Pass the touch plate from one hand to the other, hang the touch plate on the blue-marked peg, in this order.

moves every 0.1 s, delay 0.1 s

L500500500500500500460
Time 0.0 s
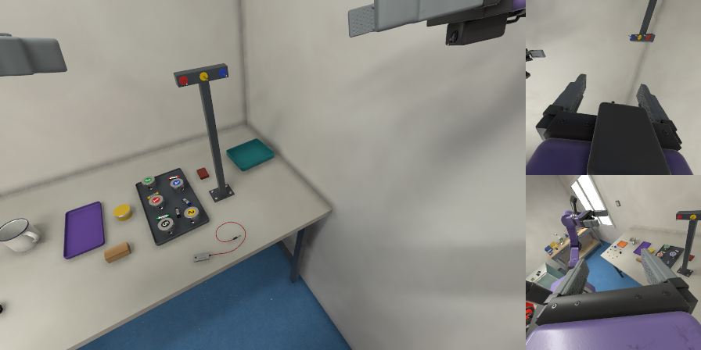C544 R524512323403525503510526596094e622549272 L438519319549523584413507549094e367559225

L501505502499501501460
L502512504498502503464
L505526509496505506500
L508539513494508510500
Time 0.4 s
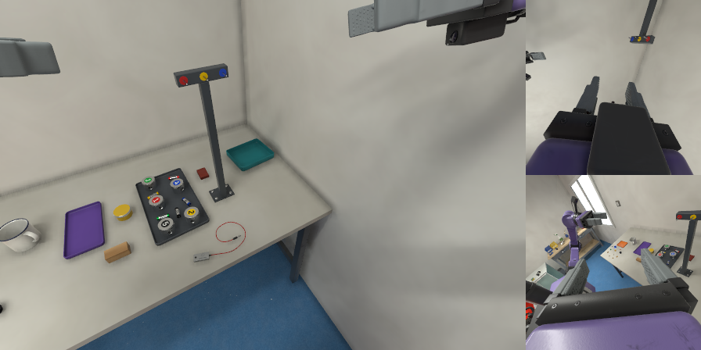C544 R524512323403525503510526596094e622549272 L438521320550525583414506550050e367559226

L510553517492510513500
L511562518490513514500
L512568517490515515500
L512571516490516514500
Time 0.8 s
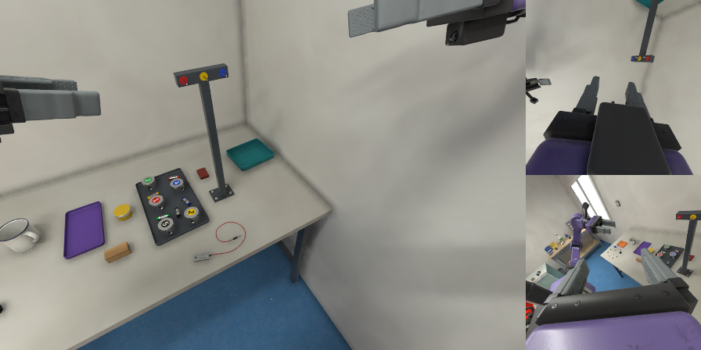C544 R524512323403525503510526596094e622549272 L441537325554539574419499559050e367560228

L512572514491517513500
L512572512491518511500
L511572510491518510500
L511572509492518508500
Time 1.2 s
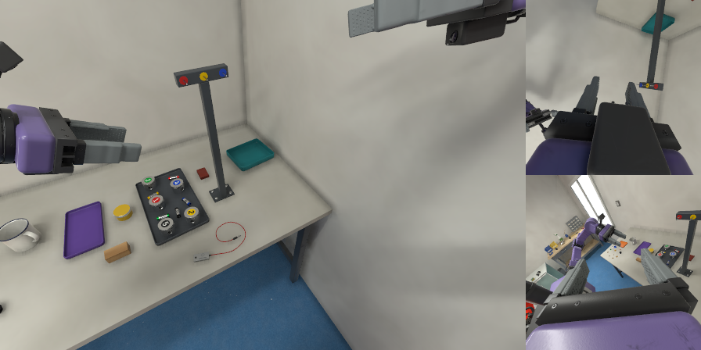C544 R524512323403525503510526596094e622549272 L445559330561553559432496573050e367560232

L510572508493518507500
L509572508494518505500
L508572508495517504500
L507572509495515503500
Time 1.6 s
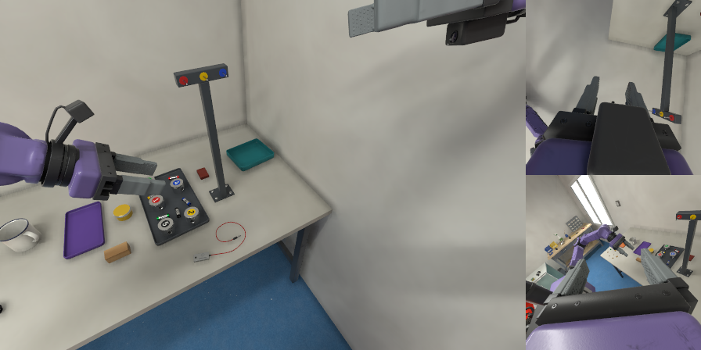C544 R524512323403525503510526596094e622549272 L448582333566562542448498586050e368561238

L505571509496514502500
L504571510497512501500
L502571511498511501500
L501571512499509501500
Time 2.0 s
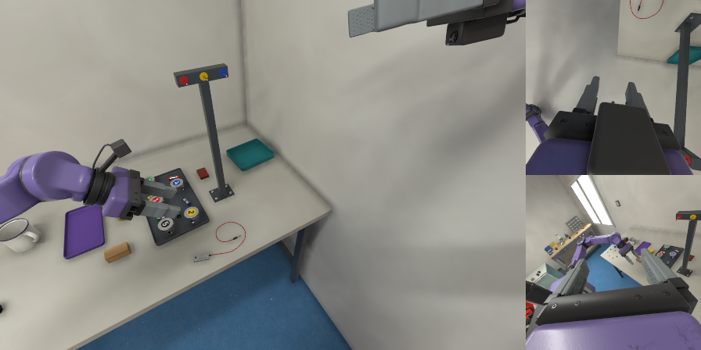C544 R524512323403525503510526596094e622549272 L450604336570565528462501593050e369564246

L500571512499508501500
L500571513500506501500
L499571513500505501500
L498571513501505501500
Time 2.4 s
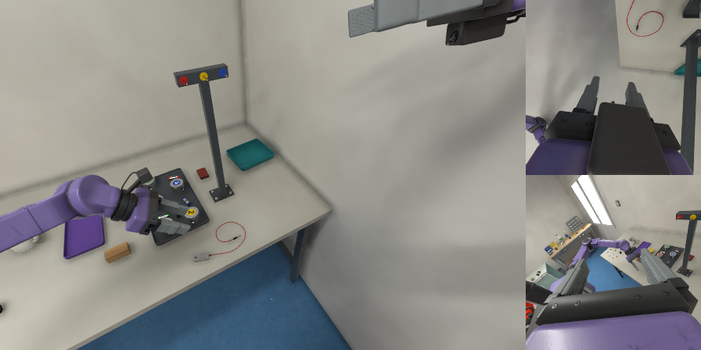C544 R524512323403525503510526596094e622549272 L450627340572566521471501596050e372570255

L498571512501504501500
L498571512501504501500
L499568510501503501500
L499564508501503501500
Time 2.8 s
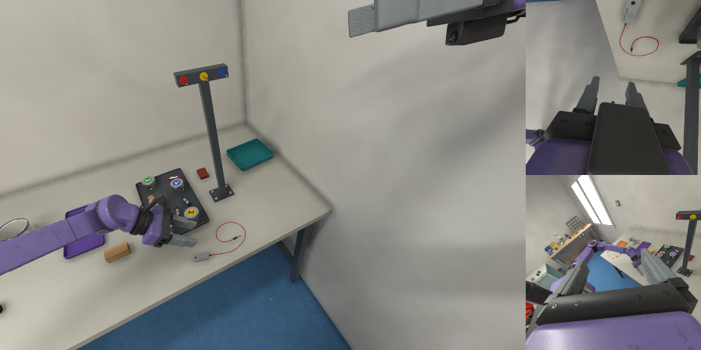C544 R524512323403525503510526596094e622549272 L450649344573566518476501597050e376579263

L500553506501503501500
L500540504
L501525502
L501514501
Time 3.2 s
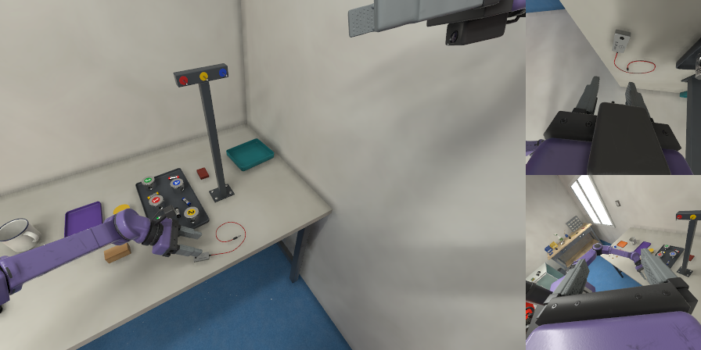C544 R524512323403525503510526596094e622549272 L450665346573567516479500598050e381588268

L500506501500500500500
hold
hold
L500500500
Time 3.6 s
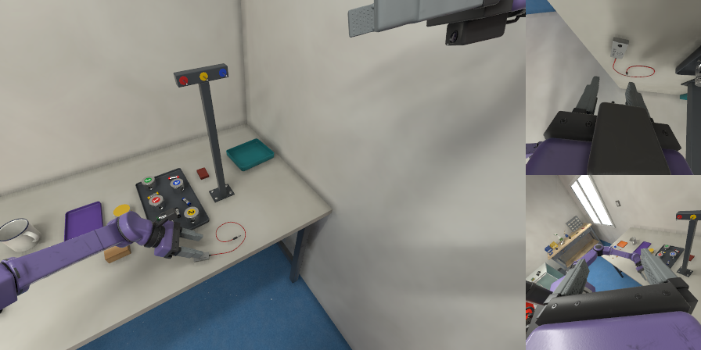C544 R524512323403525503510526596094e622549272 L450668346573567516479500598050e382590269

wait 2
L503506499
L505514499
L509523499
L510529500500499501500
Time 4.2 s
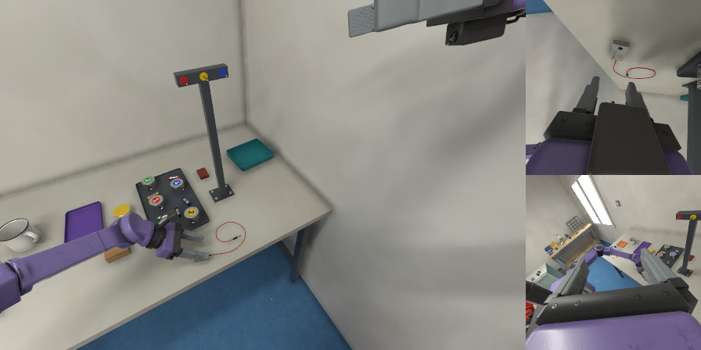C544 R524512323403525503510526596094e622549272 L451669346573567516479500598050e383591270

L509529500
L506526500
L503521500
L501518500
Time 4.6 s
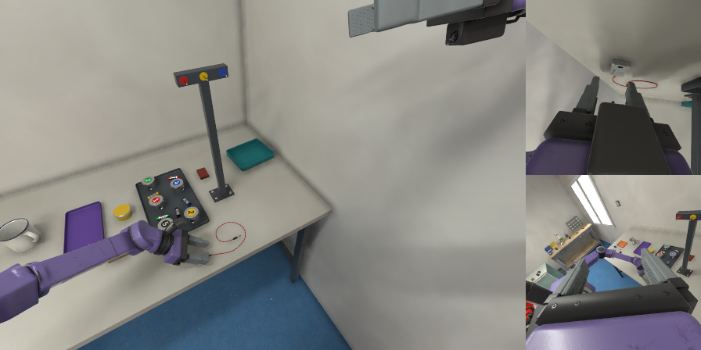C544 R524512323403525503510526596094e622549272 L453679346572567516479500598050e386596272

L500512500
hold
hold
L500501499500500500460
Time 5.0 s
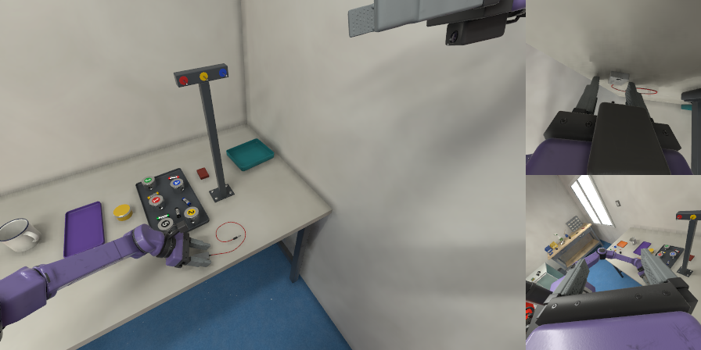C544 R524512323403525503510526596094e622549272 L454682346572567516478500598050e388599272

L500501499500500500460
L500502500500500500471
hold
hold
hold
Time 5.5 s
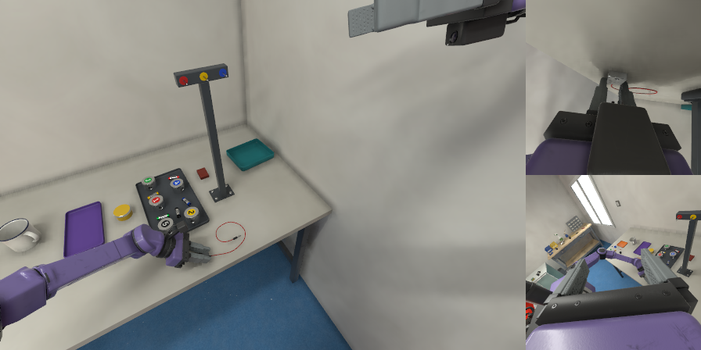C544 R524512323403525503510526596094e622549272 L453682346572567516478500598024e387599272

R499501501500500500460 L500493500497498499500
R497501502501500499460 L501483500495496498500
R495502504501500498460e497498505 L501466500490493496500
R494503504501499498484e496498508 L501452499487490494500
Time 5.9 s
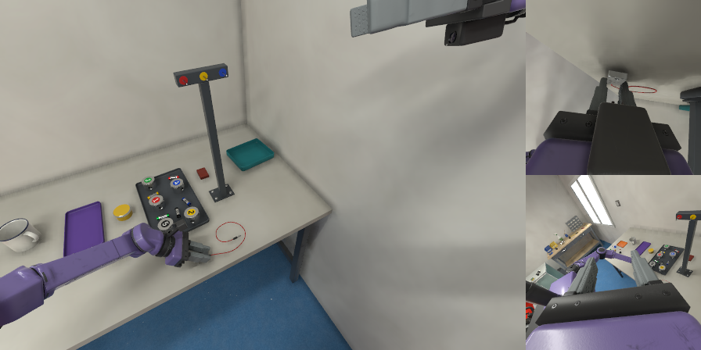C544 R523512323403525503510526596052e622549272 L454680346573567516476503597024e387598272

R493504504502499497500e495498509 L500442499483487493500
R492505506502499497500e495497509 L500438499481486493500
R490506508503500496500e493496510 L500438500480485494500
R488506509503499496500e492495511 L501439500480485494500
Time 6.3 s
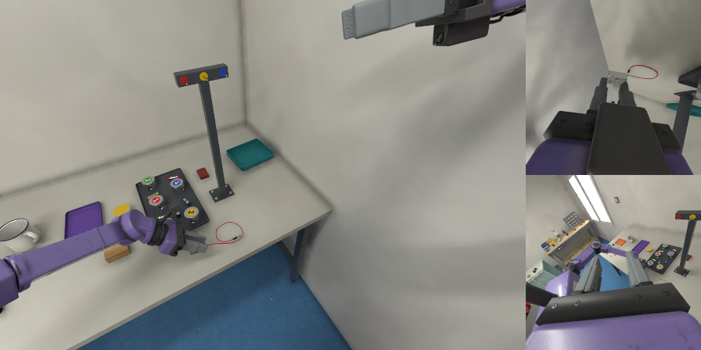C544 R522513324404528503510524597045e621549275 L454665346575565515465519592024e382589270

R487508510503499495500 L501442500480484494500
R485508510503499494500 L501445499480483494500
R484510511504499494500 L500447500480483495500
R483511512504498493500 L500449500480483495500
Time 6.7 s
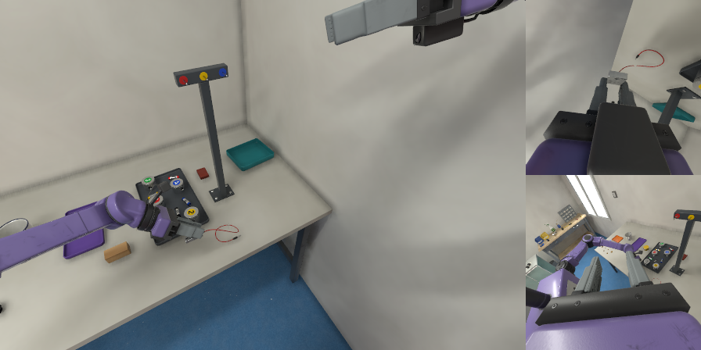C544 R518515327406533503510520597045e618546278 L454646346576563514452540578024e379579267

R483511512505498493500 L500451500481483496500e496472493
R483511513505498493500 L500452500481483496500
R482512513505498494500 L500454500481483496500
R482512513505497494500 L501455500481482495500
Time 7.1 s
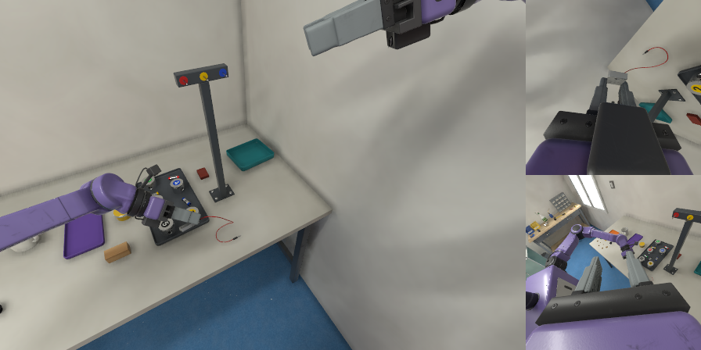C544 R512519332409540503509514599045e614543281 L454629346577562516441559555024e377571265

R482512512505497494500 L500456500481482495500
R482512512505497494500 L500457501481482495500
R482512512505497494500 L500458501481482496500
R482512512505497494500 L500459500481482496500
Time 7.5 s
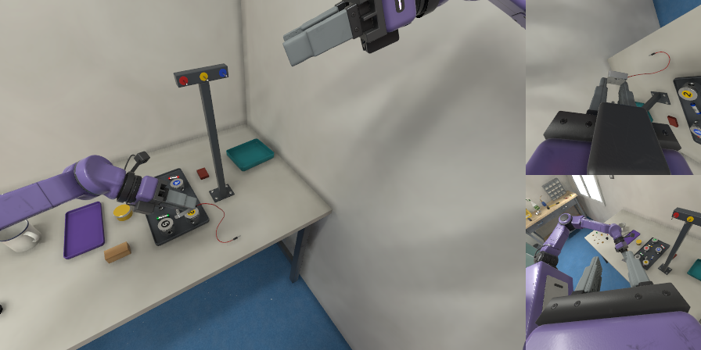C544 R506523336411546502506508599045e609539285 L454615346577562518436571529024e376564262

R483512513505497494500 L500459500481482496500
R483512513505497494500 L500459500482482495500
R483512513505497495500 L500460500482482495500
R482512512505497495500 L500461500482482495500
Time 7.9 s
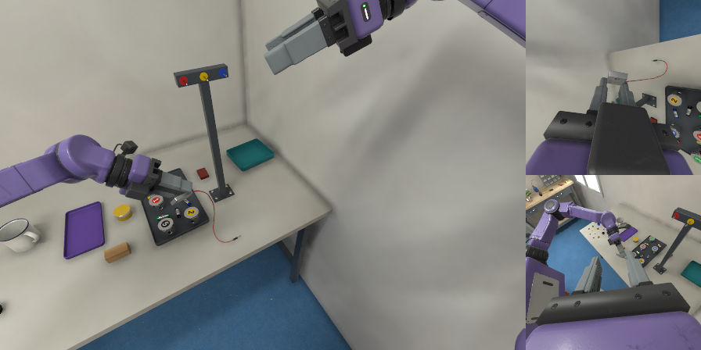C544 R501527339414551501504503600045e604537288 L454604346576562520436577504024e377558260

R482512512505497495500 L500461501481482495500
R482512513505496495500 L500461501481482495500
R483512514505496496500 L500461501481482495500
R483512514505496496500 L500462501482482495500e507478494
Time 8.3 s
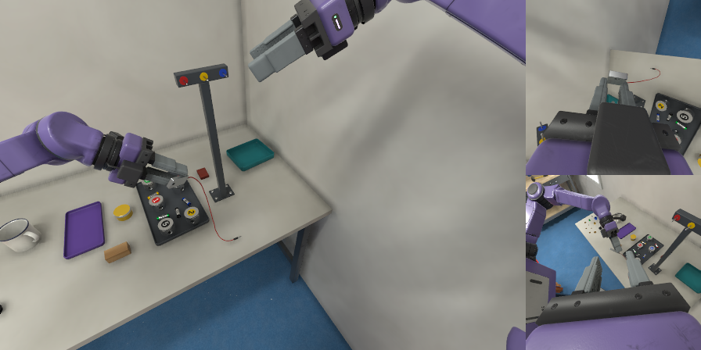C544 R495531344417556501499497600045e598535292 L454590346575562523444578473024e377552258

R483511514505496496500 L500463501482482495500
R483511514505496497500 L501463501482482495500
R483510514505496497500 L502464502481482495500
R484510515505496497500 L502465503481482494500
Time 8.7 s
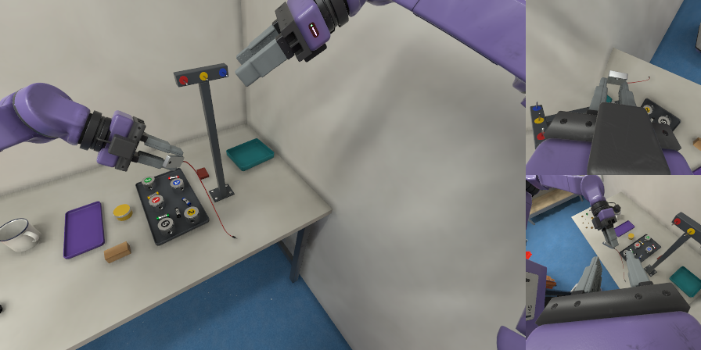C544 R489534348420560500494492600045e592534296 L454578347574563525456573448024e380545256

R484510516506497497500 L503467504481482494500
R485510516506497498500 L504469505482483494500
R485510515505497498500 L505471507482483494500
R486510513504497498500 L507474508481483494500
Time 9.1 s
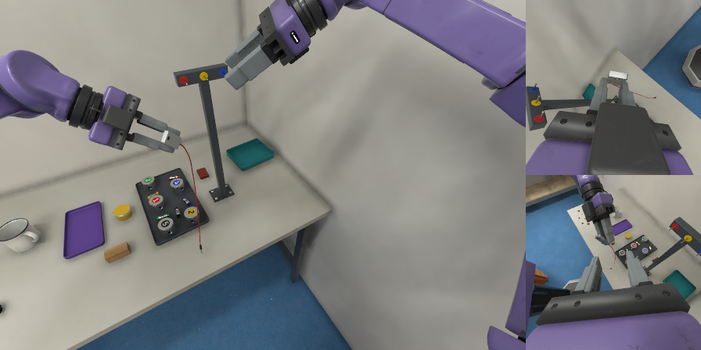C544 R485537352421562500490487599045e586533299 L454569348573563526470564429024e383539256

R488509512504497498500 L509477511481483494500
R489508511504498499500 L511481513481483494500e515491513
R490508510504498499500 L513485517481483494500e516494516
R492507508503498499500 L515490520481483493500e516498520
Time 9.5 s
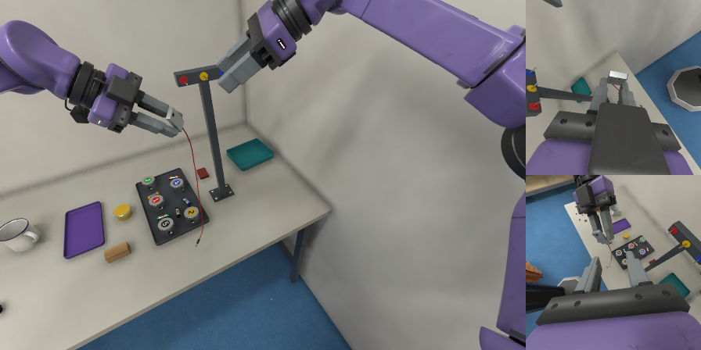C544 R480540357423563501486482597045e580534302 L457561352572564527491546412024e388535258

R493506506 L516493521482484494500e517500521
R494505505502499499500 L515495520484485494500e517500520
R495504504502499499500 L513496516487488495500e514500516
R496503502 L509497511490491496500
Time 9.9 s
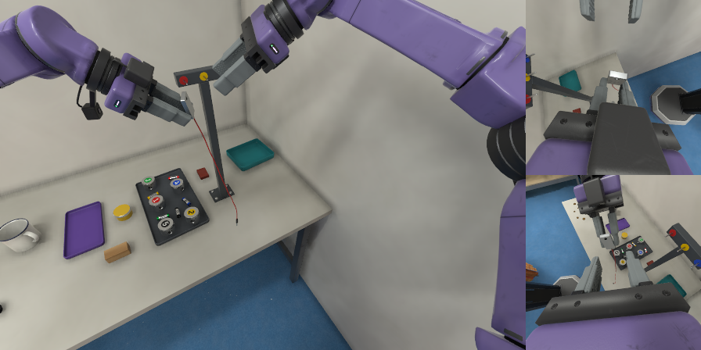C544 R478542359423564501484480597045e577534303 L462559358572565526510528405024e393534265

L506498506
R499501500
hold
R500500500
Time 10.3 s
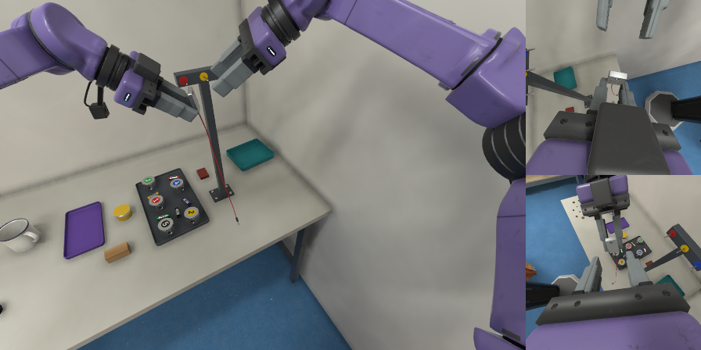C544 R477543359424565501484479596045e576535303 L464558360572564526516521404024e396534268

hold
L500500500
hold
hold
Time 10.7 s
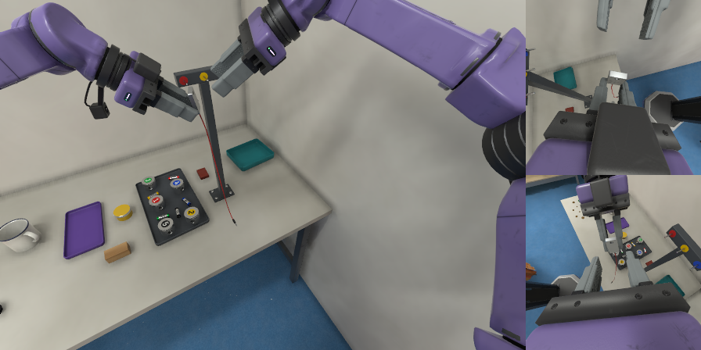C544 R477543359424565501484479596045e576535303 L464558360572564526516521404024e396534268

hold
hold
hold
hold
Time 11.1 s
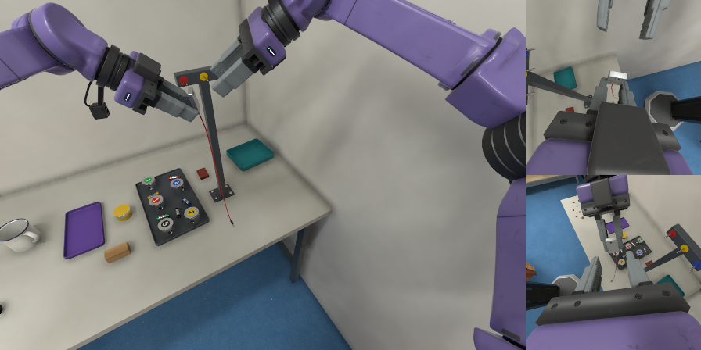C544 R477543359424565501484479596045e576535303 L464558360572564526516521404024e396534268

hold
hold
hold
hold
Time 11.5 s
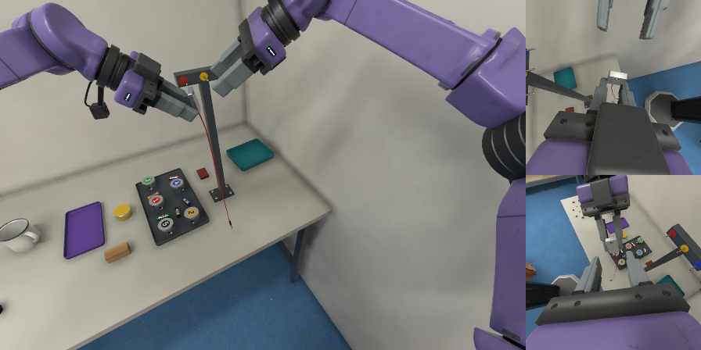C544 R477543359424565501484479596045e576535303 L464558360572564526516521404024e396534268

hold
hold
hold
hold
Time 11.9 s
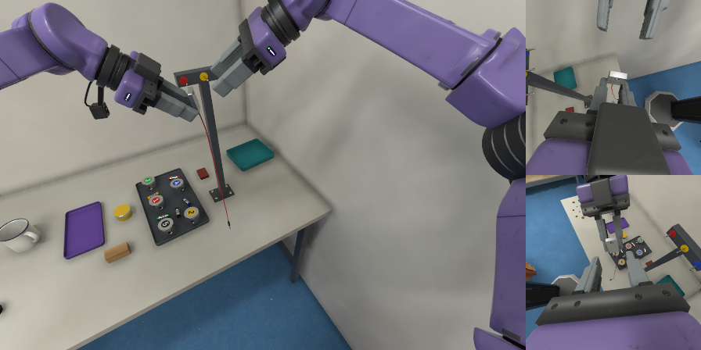C544 R477543359424565501484479596045e576535303 L464558360572564526516521404024e396534268

hold
hold
hold
hold
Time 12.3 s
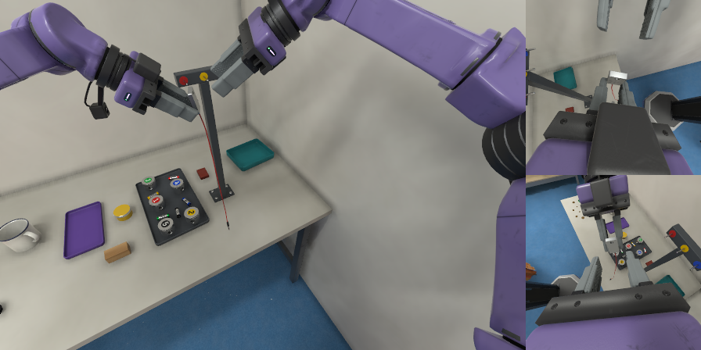C544 R477543359424565501484479596045e576535303 L464558360572564526516521404024e396534268

hold
hold
hold
hold
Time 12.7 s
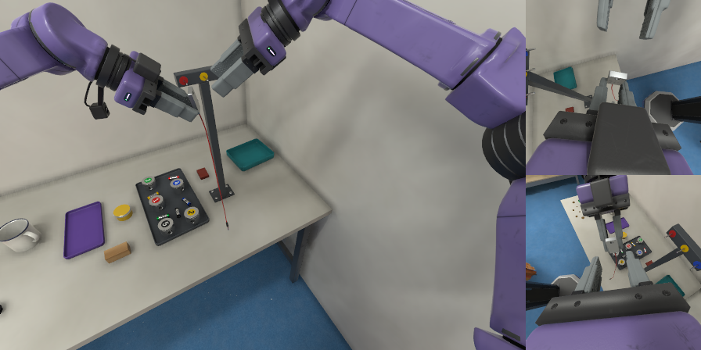C544 R477543359424565501484479596045e576535303 L464558360572564526516521404024e396534268

hold
hold
hold
hold
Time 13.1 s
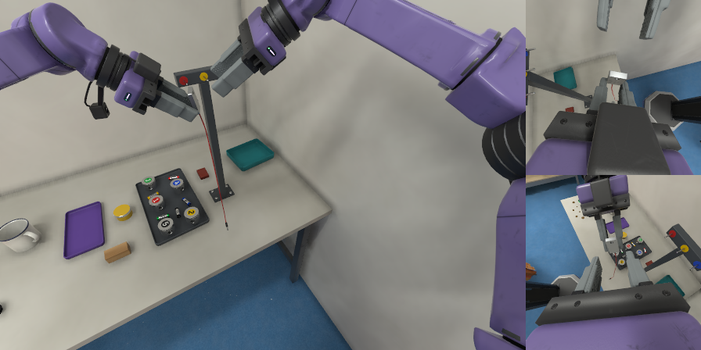C544 R477543359424565501484479596045e576535303 L464558360572564526516521404024e396534268

hold
R495504500
R489508499
R482513499501500499500
R477516499
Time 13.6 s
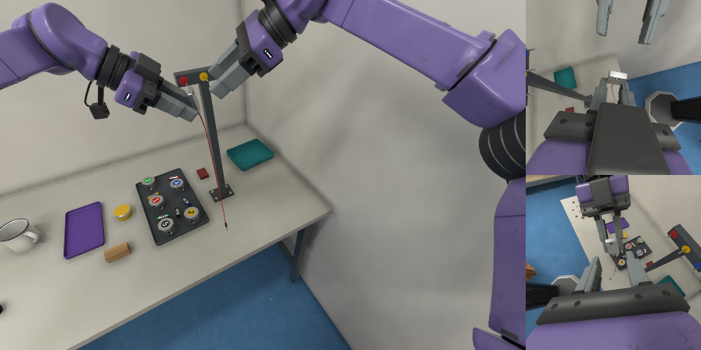C544 R475545359424565501484479596045e576535304 L464558360572564526516521404024e396534268

R477518499
R478517499
R482515500
R485513500
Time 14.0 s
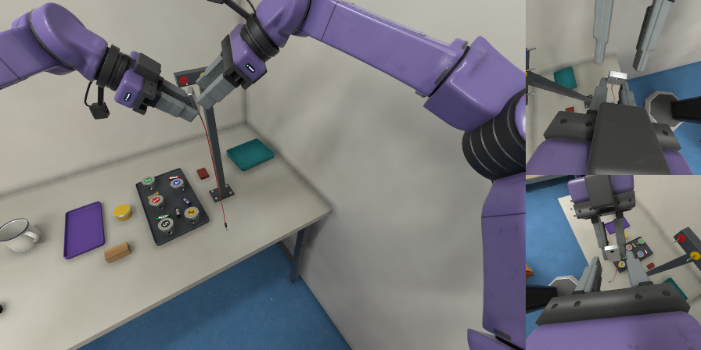C544 R469549359424565502484479596045e572536305 L464558360572564526516521404024e396534268

R490509500
hold
hold
R500500499500500500460
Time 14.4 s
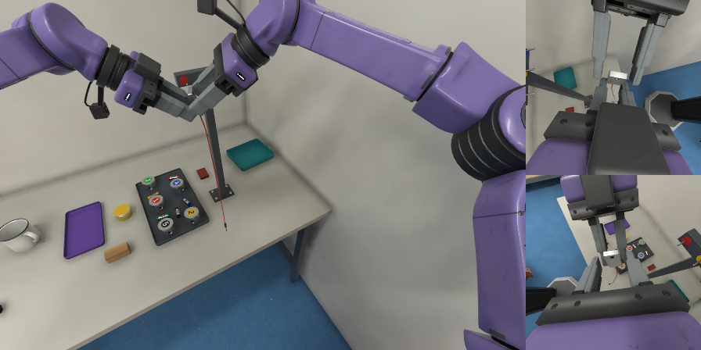C544 R465553359424565502484478596045e570537306 L464558360572564526516521404024e396534268

R500500499500500500460
R500500500500500500463
hold
hold
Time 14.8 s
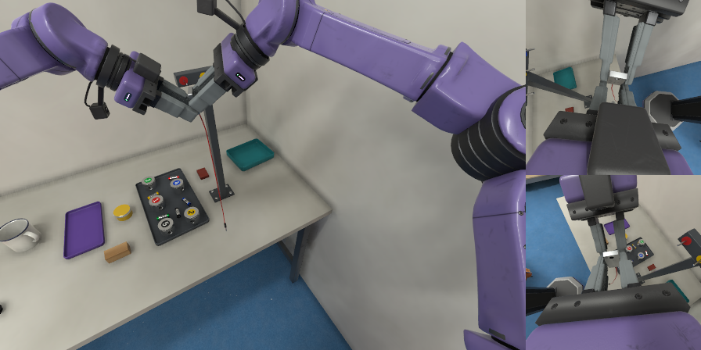C544 R465553359424565502484478596024e570537307 L464558360572564526516521404024e396534268

hold
L500499500499499500521
hold
hold
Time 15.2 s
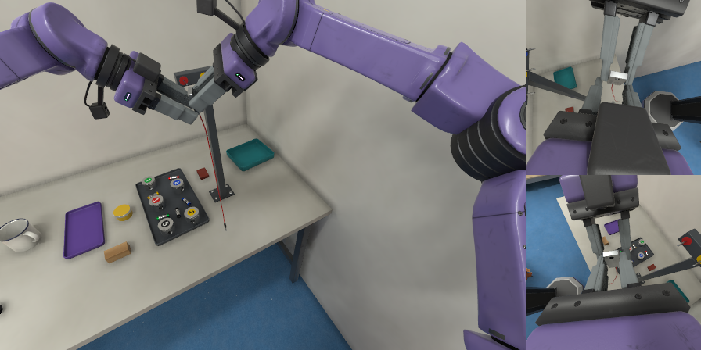C544 R465553359424565502484478596024e570537307 L464558360572564526516521404045e396534268

L500500500500500500500
L498498499
L494494498
R501500501500502501500 L487488495
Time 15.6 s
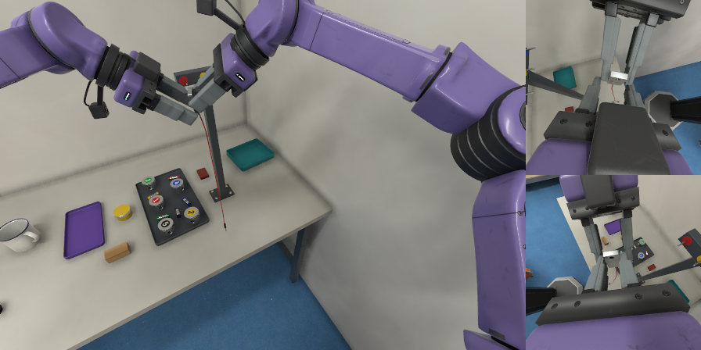C544 R465553359424565502484479596024e570537307 L464558360572565526516521404045e396534268

R502500504500504501500 L479481492
R504502508499508502500 L473476490
R506503514499512502500 L470474489
R508505519498517503500e510496495 L471478491
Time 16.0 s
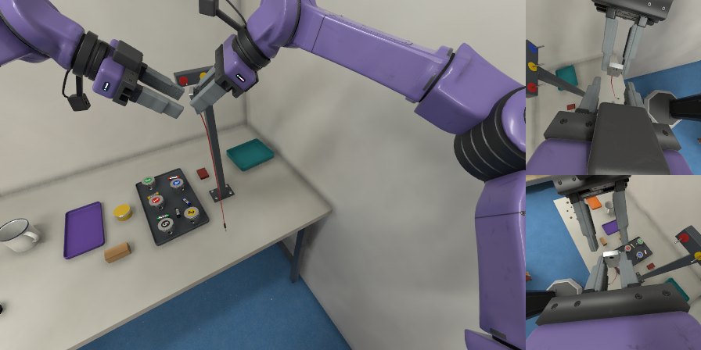C544 R466553360424564505489479597024e571537306 L457552358572564526516521404045e394533265

R510507523497520504500e511494493 L476484493
R511507525497523504500e511493492 L483491496
R512508526497524504500e510493493
R512508526497524504500e507492493
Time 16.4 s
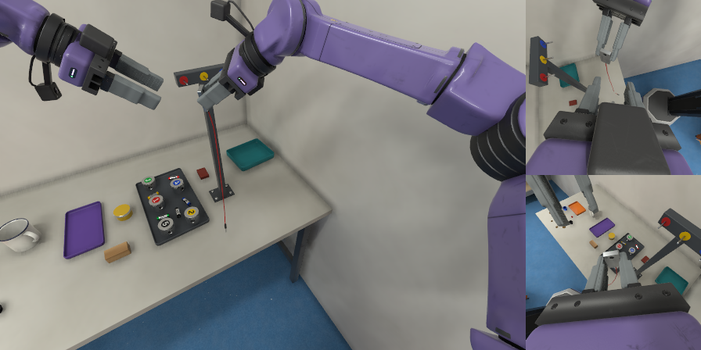C544 R468555367424562517507481598024e574536305 L450547356572564526516521404045e393533262

R512508526497524504500e504491492
R513508526497524505500e501489491
R513508527497524504500
R513508526497524504500
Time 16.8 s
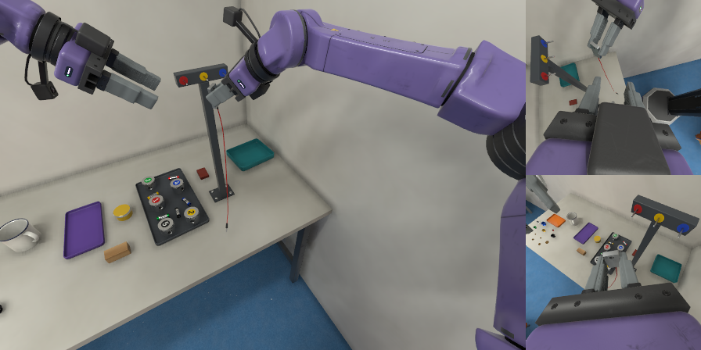C544 R472558376429560537536486592024e576533303 L449547356572565526516521404045e392533262

R513508526497524504500
R513509526497524504500
R514509525497524504500
R514509526498524504500
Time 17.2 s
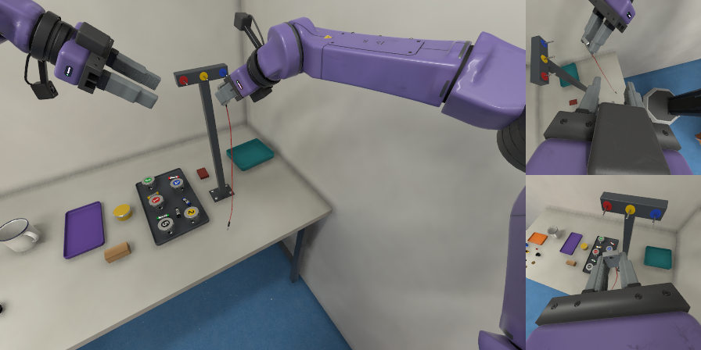C544 R476561384438558552559492580024e573529300 L449547356572565526516521404045e392533262

R514508526498524504500
R512507527498523504500
R509507529498522504500
R502505532498518503500
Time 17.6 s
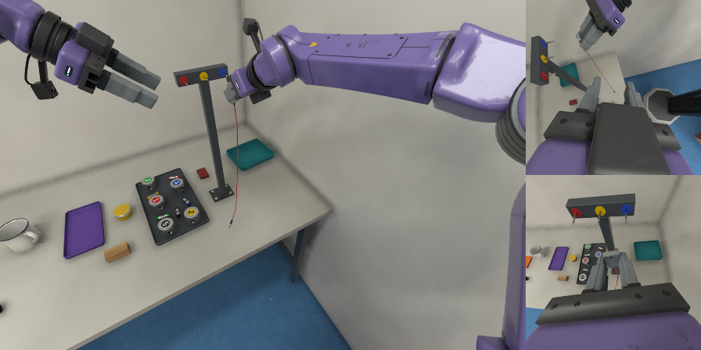C544 R480563393450558565578497563024e567525297 L449547356572565526516521404045e392533262

R494504534499512502500
R489502533499507501500
R488501528
R490501520
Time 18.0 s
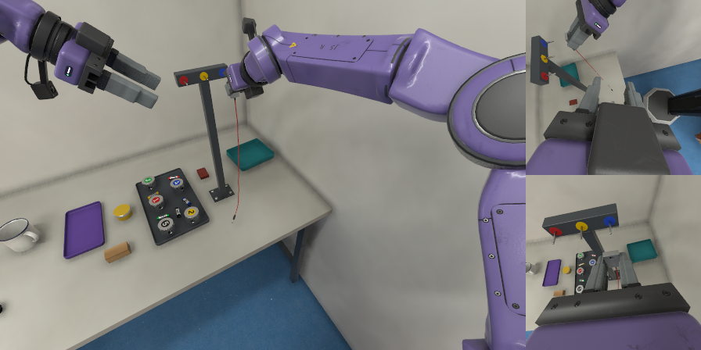C544 R479564403458558570586500552024e557527300 L449547356572565526516521404045e393533262

R494500511
R497500505 L500499499
hold
hold
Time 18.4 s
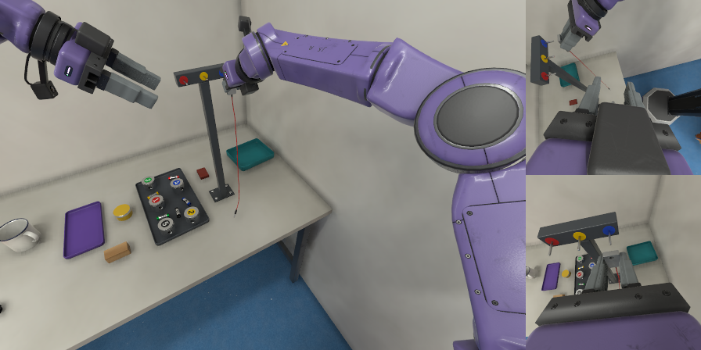C544 R477565407458558570586500551024e552531303 L449547356572565526516521404045e393533262

hold
hold
hold
hold
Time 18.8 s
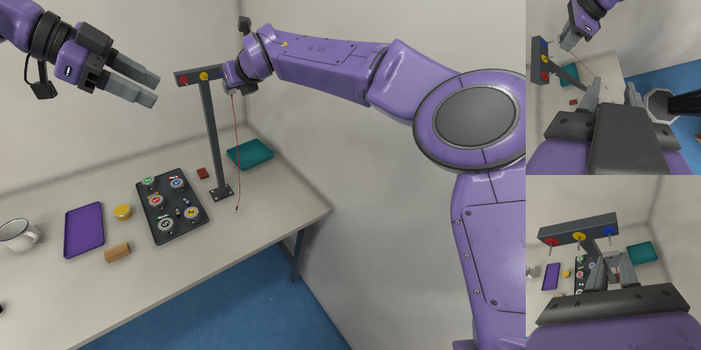C544 R476565407458558570586500551024e552532303 L449547356572565526516521404045e393533262

hold
hold
hold
hold
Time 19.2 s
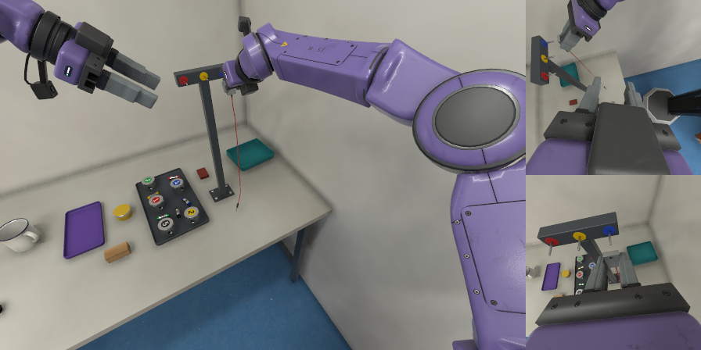C544 R476565407458558570586500551024e552532303 L449547356572565526516521404045e393533262

hold
hold
hold
hold
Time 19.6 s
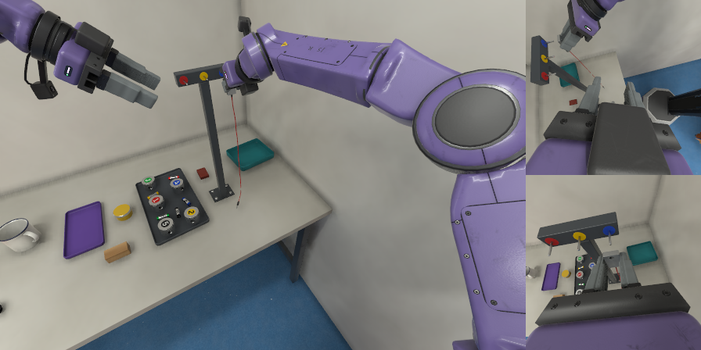C544 R476565407458558570586500551024e552532303 L449547356572565526516521404045e393533262

hold
hold
hold
hold
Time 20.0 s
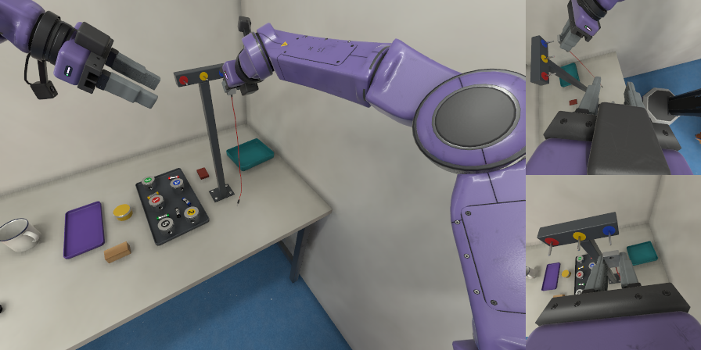C544 R476565407458558570586500551024e552532303 L449547356572565526516521404045e393533262

hold
hold
hold
hold
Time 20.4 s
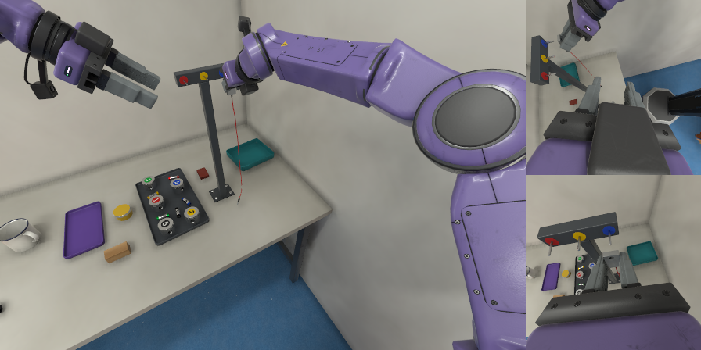C544 R476565407458558570586500551024e552532303 L449547356572565526516521404045e393533262

hold
hold
hold
hold
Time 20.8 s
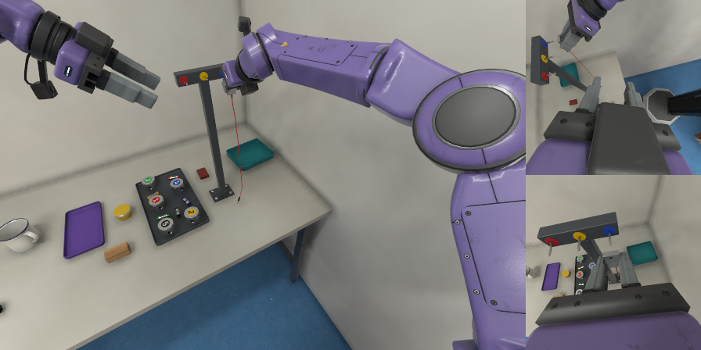C544 R476565407458558570586500551024e552532303 L449547356572565526516521404045e393533262

hold
hold
hold
hold
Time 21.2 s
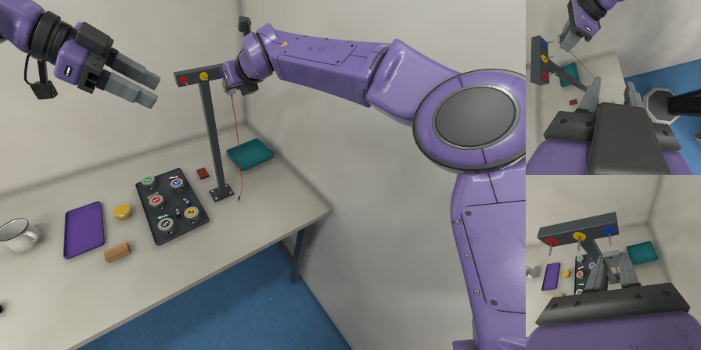C544 R476565407458558570586500551024e552532303 L449547356572565526516521404045e393533262

hold
hold
hold
hold
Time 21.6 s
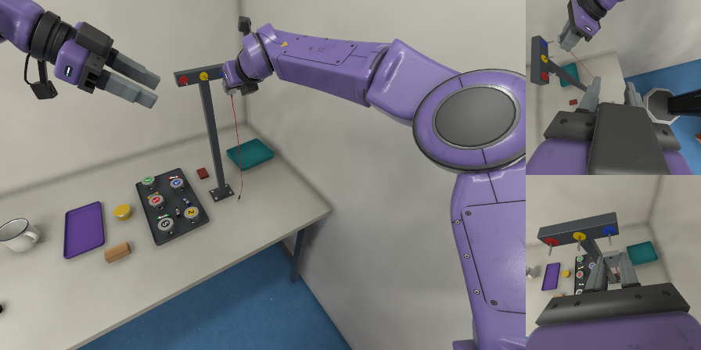C544 R476565407458558570586500551024e552532303 L449547356572565526516521404045e393533262

hold
hold
hold
hold
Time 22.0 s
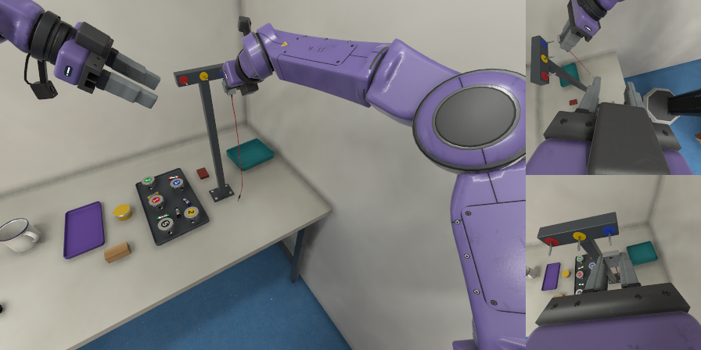C544 R476565407458558570586500551024e552532303 L449547356572565526516521404045e393533262

hold
hold
R498499504
R496499507
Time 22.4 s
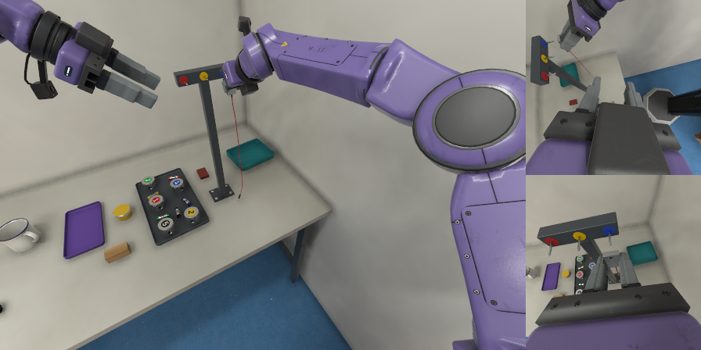C544 R476565407458558570586500551024e552532303 L449547356572565526516521404045e393533262

R494500509
R494500509
R495500509
R496500509
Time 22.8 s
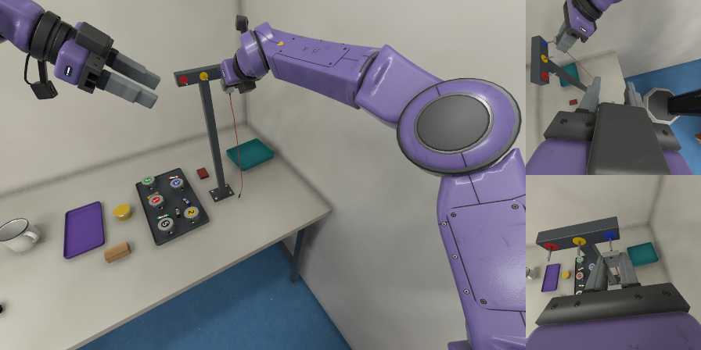C544 R475565410458558570586500551024e550535305 L449547356572565526516521404045e393533262

R495500508
R495500509
R494500510
R494500510
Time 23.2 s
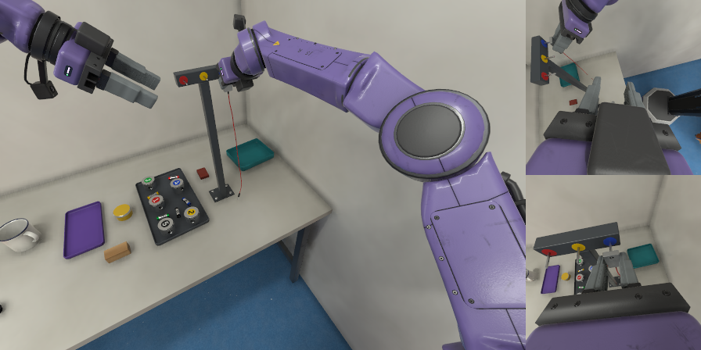C544 R473565413458558570586500551024e546538307 L449547356572565526516521404045e392533262

hold
R498500504
hold
hold
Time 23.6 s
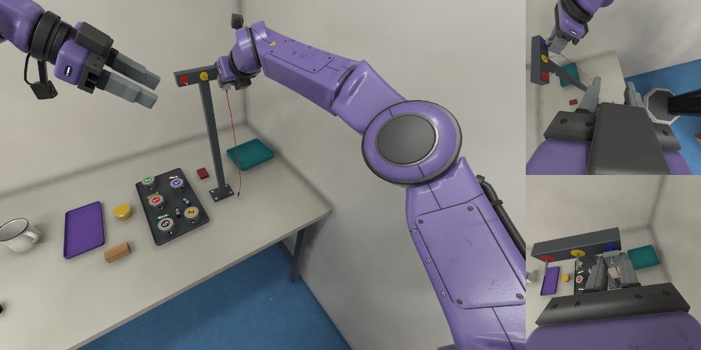C544 R472565415458558570586500551024e543542308 L449547356572565526516521404045e393533262

hold
hold
hold
hold
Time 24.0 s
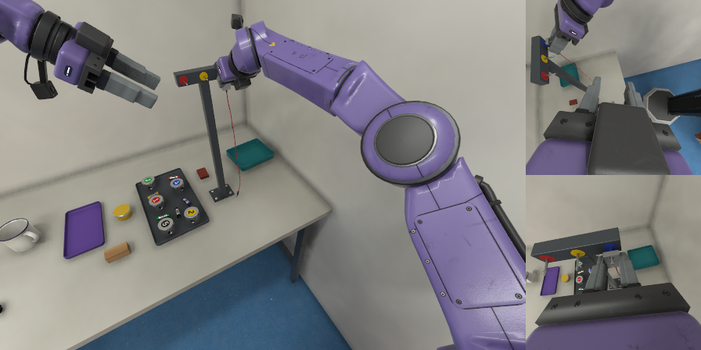C544 R472565415458558570586500551024e543542308 L449547356572565526516521404045e393533262

hold
hold
hold
hold
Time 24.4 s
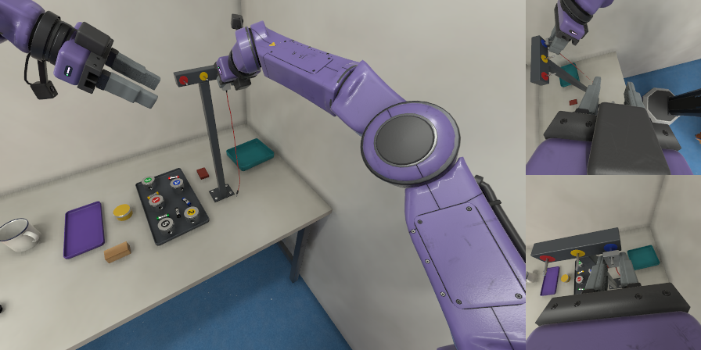C544 R472565415458558570586500551024e543542308 L449547356572565526516521404045e393533262

hold
hold
hold
hold
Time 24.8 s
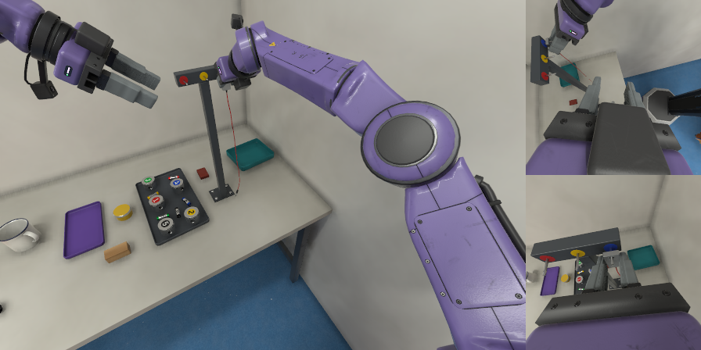C544 R472565415458558570586500551024e543542308 L449547356572565526516521404045e393533262

hold
hold
hold
hold
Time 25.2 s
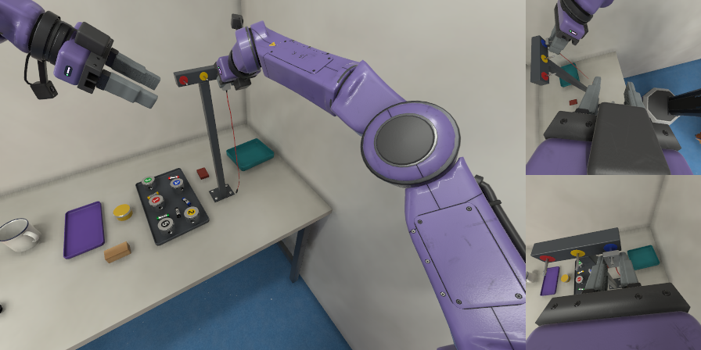C544 R472565415458558570586500551024e543542308 L449547356572565526516521404045e393533262

hold
hold
hold
hold
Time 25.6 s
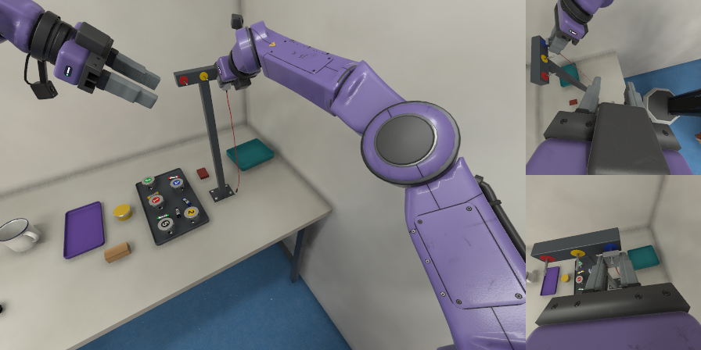C544 R472565415458558570586500551024e543542308 L449547356572565526516521404045e393533262

hold
hold
R500499500500500500521
hold
hold
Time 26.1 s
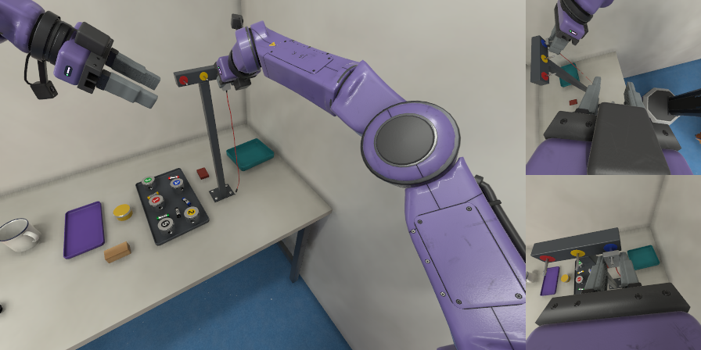C544 R472565415458558570586500551039e543542308 L449547356572565526516521404045e393533262

hold
R501500498
R505499492
R510498483e522473487
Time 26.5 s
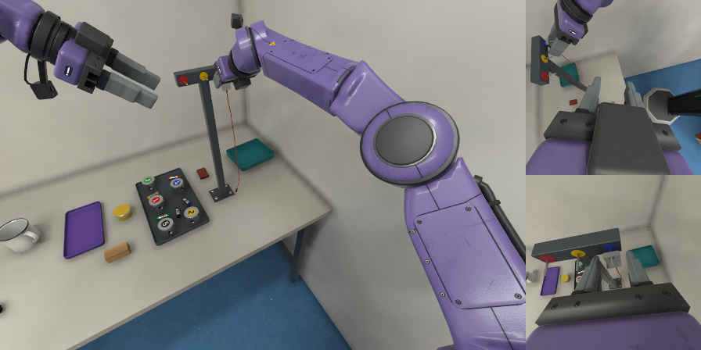C544 R472565415458558570586500551045e543542308 L449547356572565526516521404045e393533262

R518496469
R526495457
R530495449
R530496449
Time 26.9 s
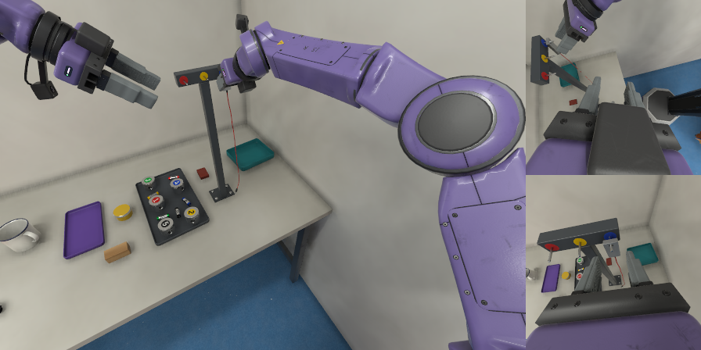C544 R475564409458557570586500551045e552531303 L449547356572565526516521404045e393533262

R525497457
R518498468
R510499481
R505500491
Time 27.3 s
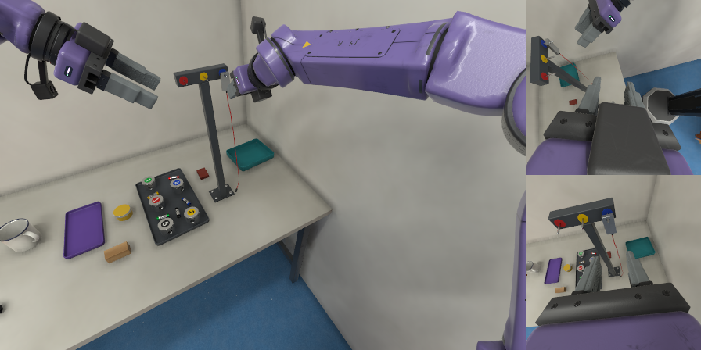C544 R484563395458557571586500551045e562520293 L449547356572565526516521404045e392533262

hold
R501500499500500500500
hold
hold
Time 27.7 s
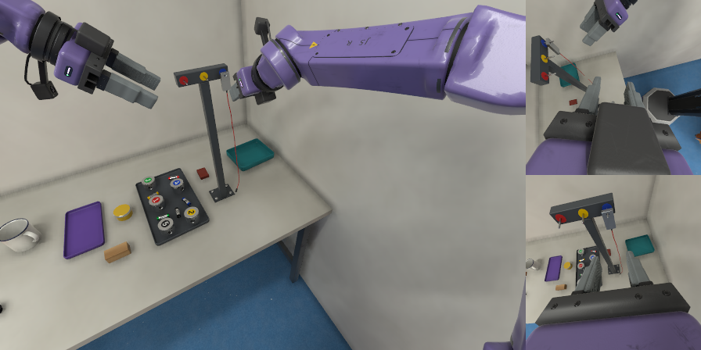C544 R486562391458558570586500551045e564519291 L449547356572565526516521404045e392533262

hold
hold
hold
hold
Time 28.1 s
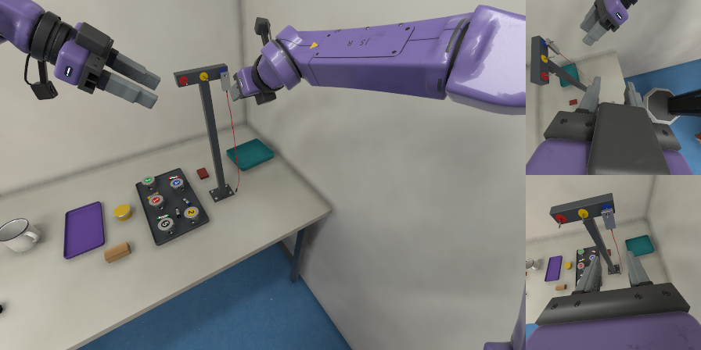C544 R486562391458557570586500551045e564519291 L449547356572565526516521404045e392533262

hold
hold
hold
hold
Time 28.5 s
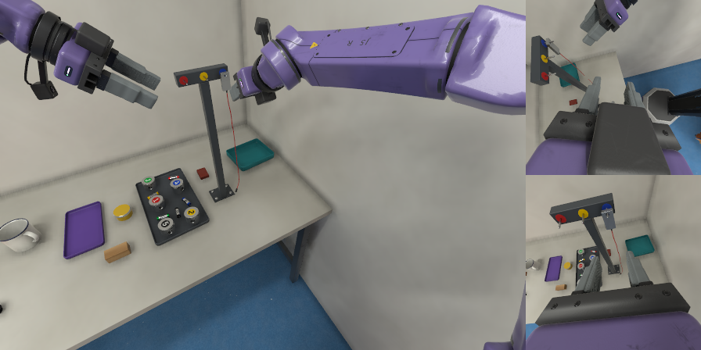C544 R486562391458557570586500551045e564519291 L449547356572565526516521404045e392533262

done
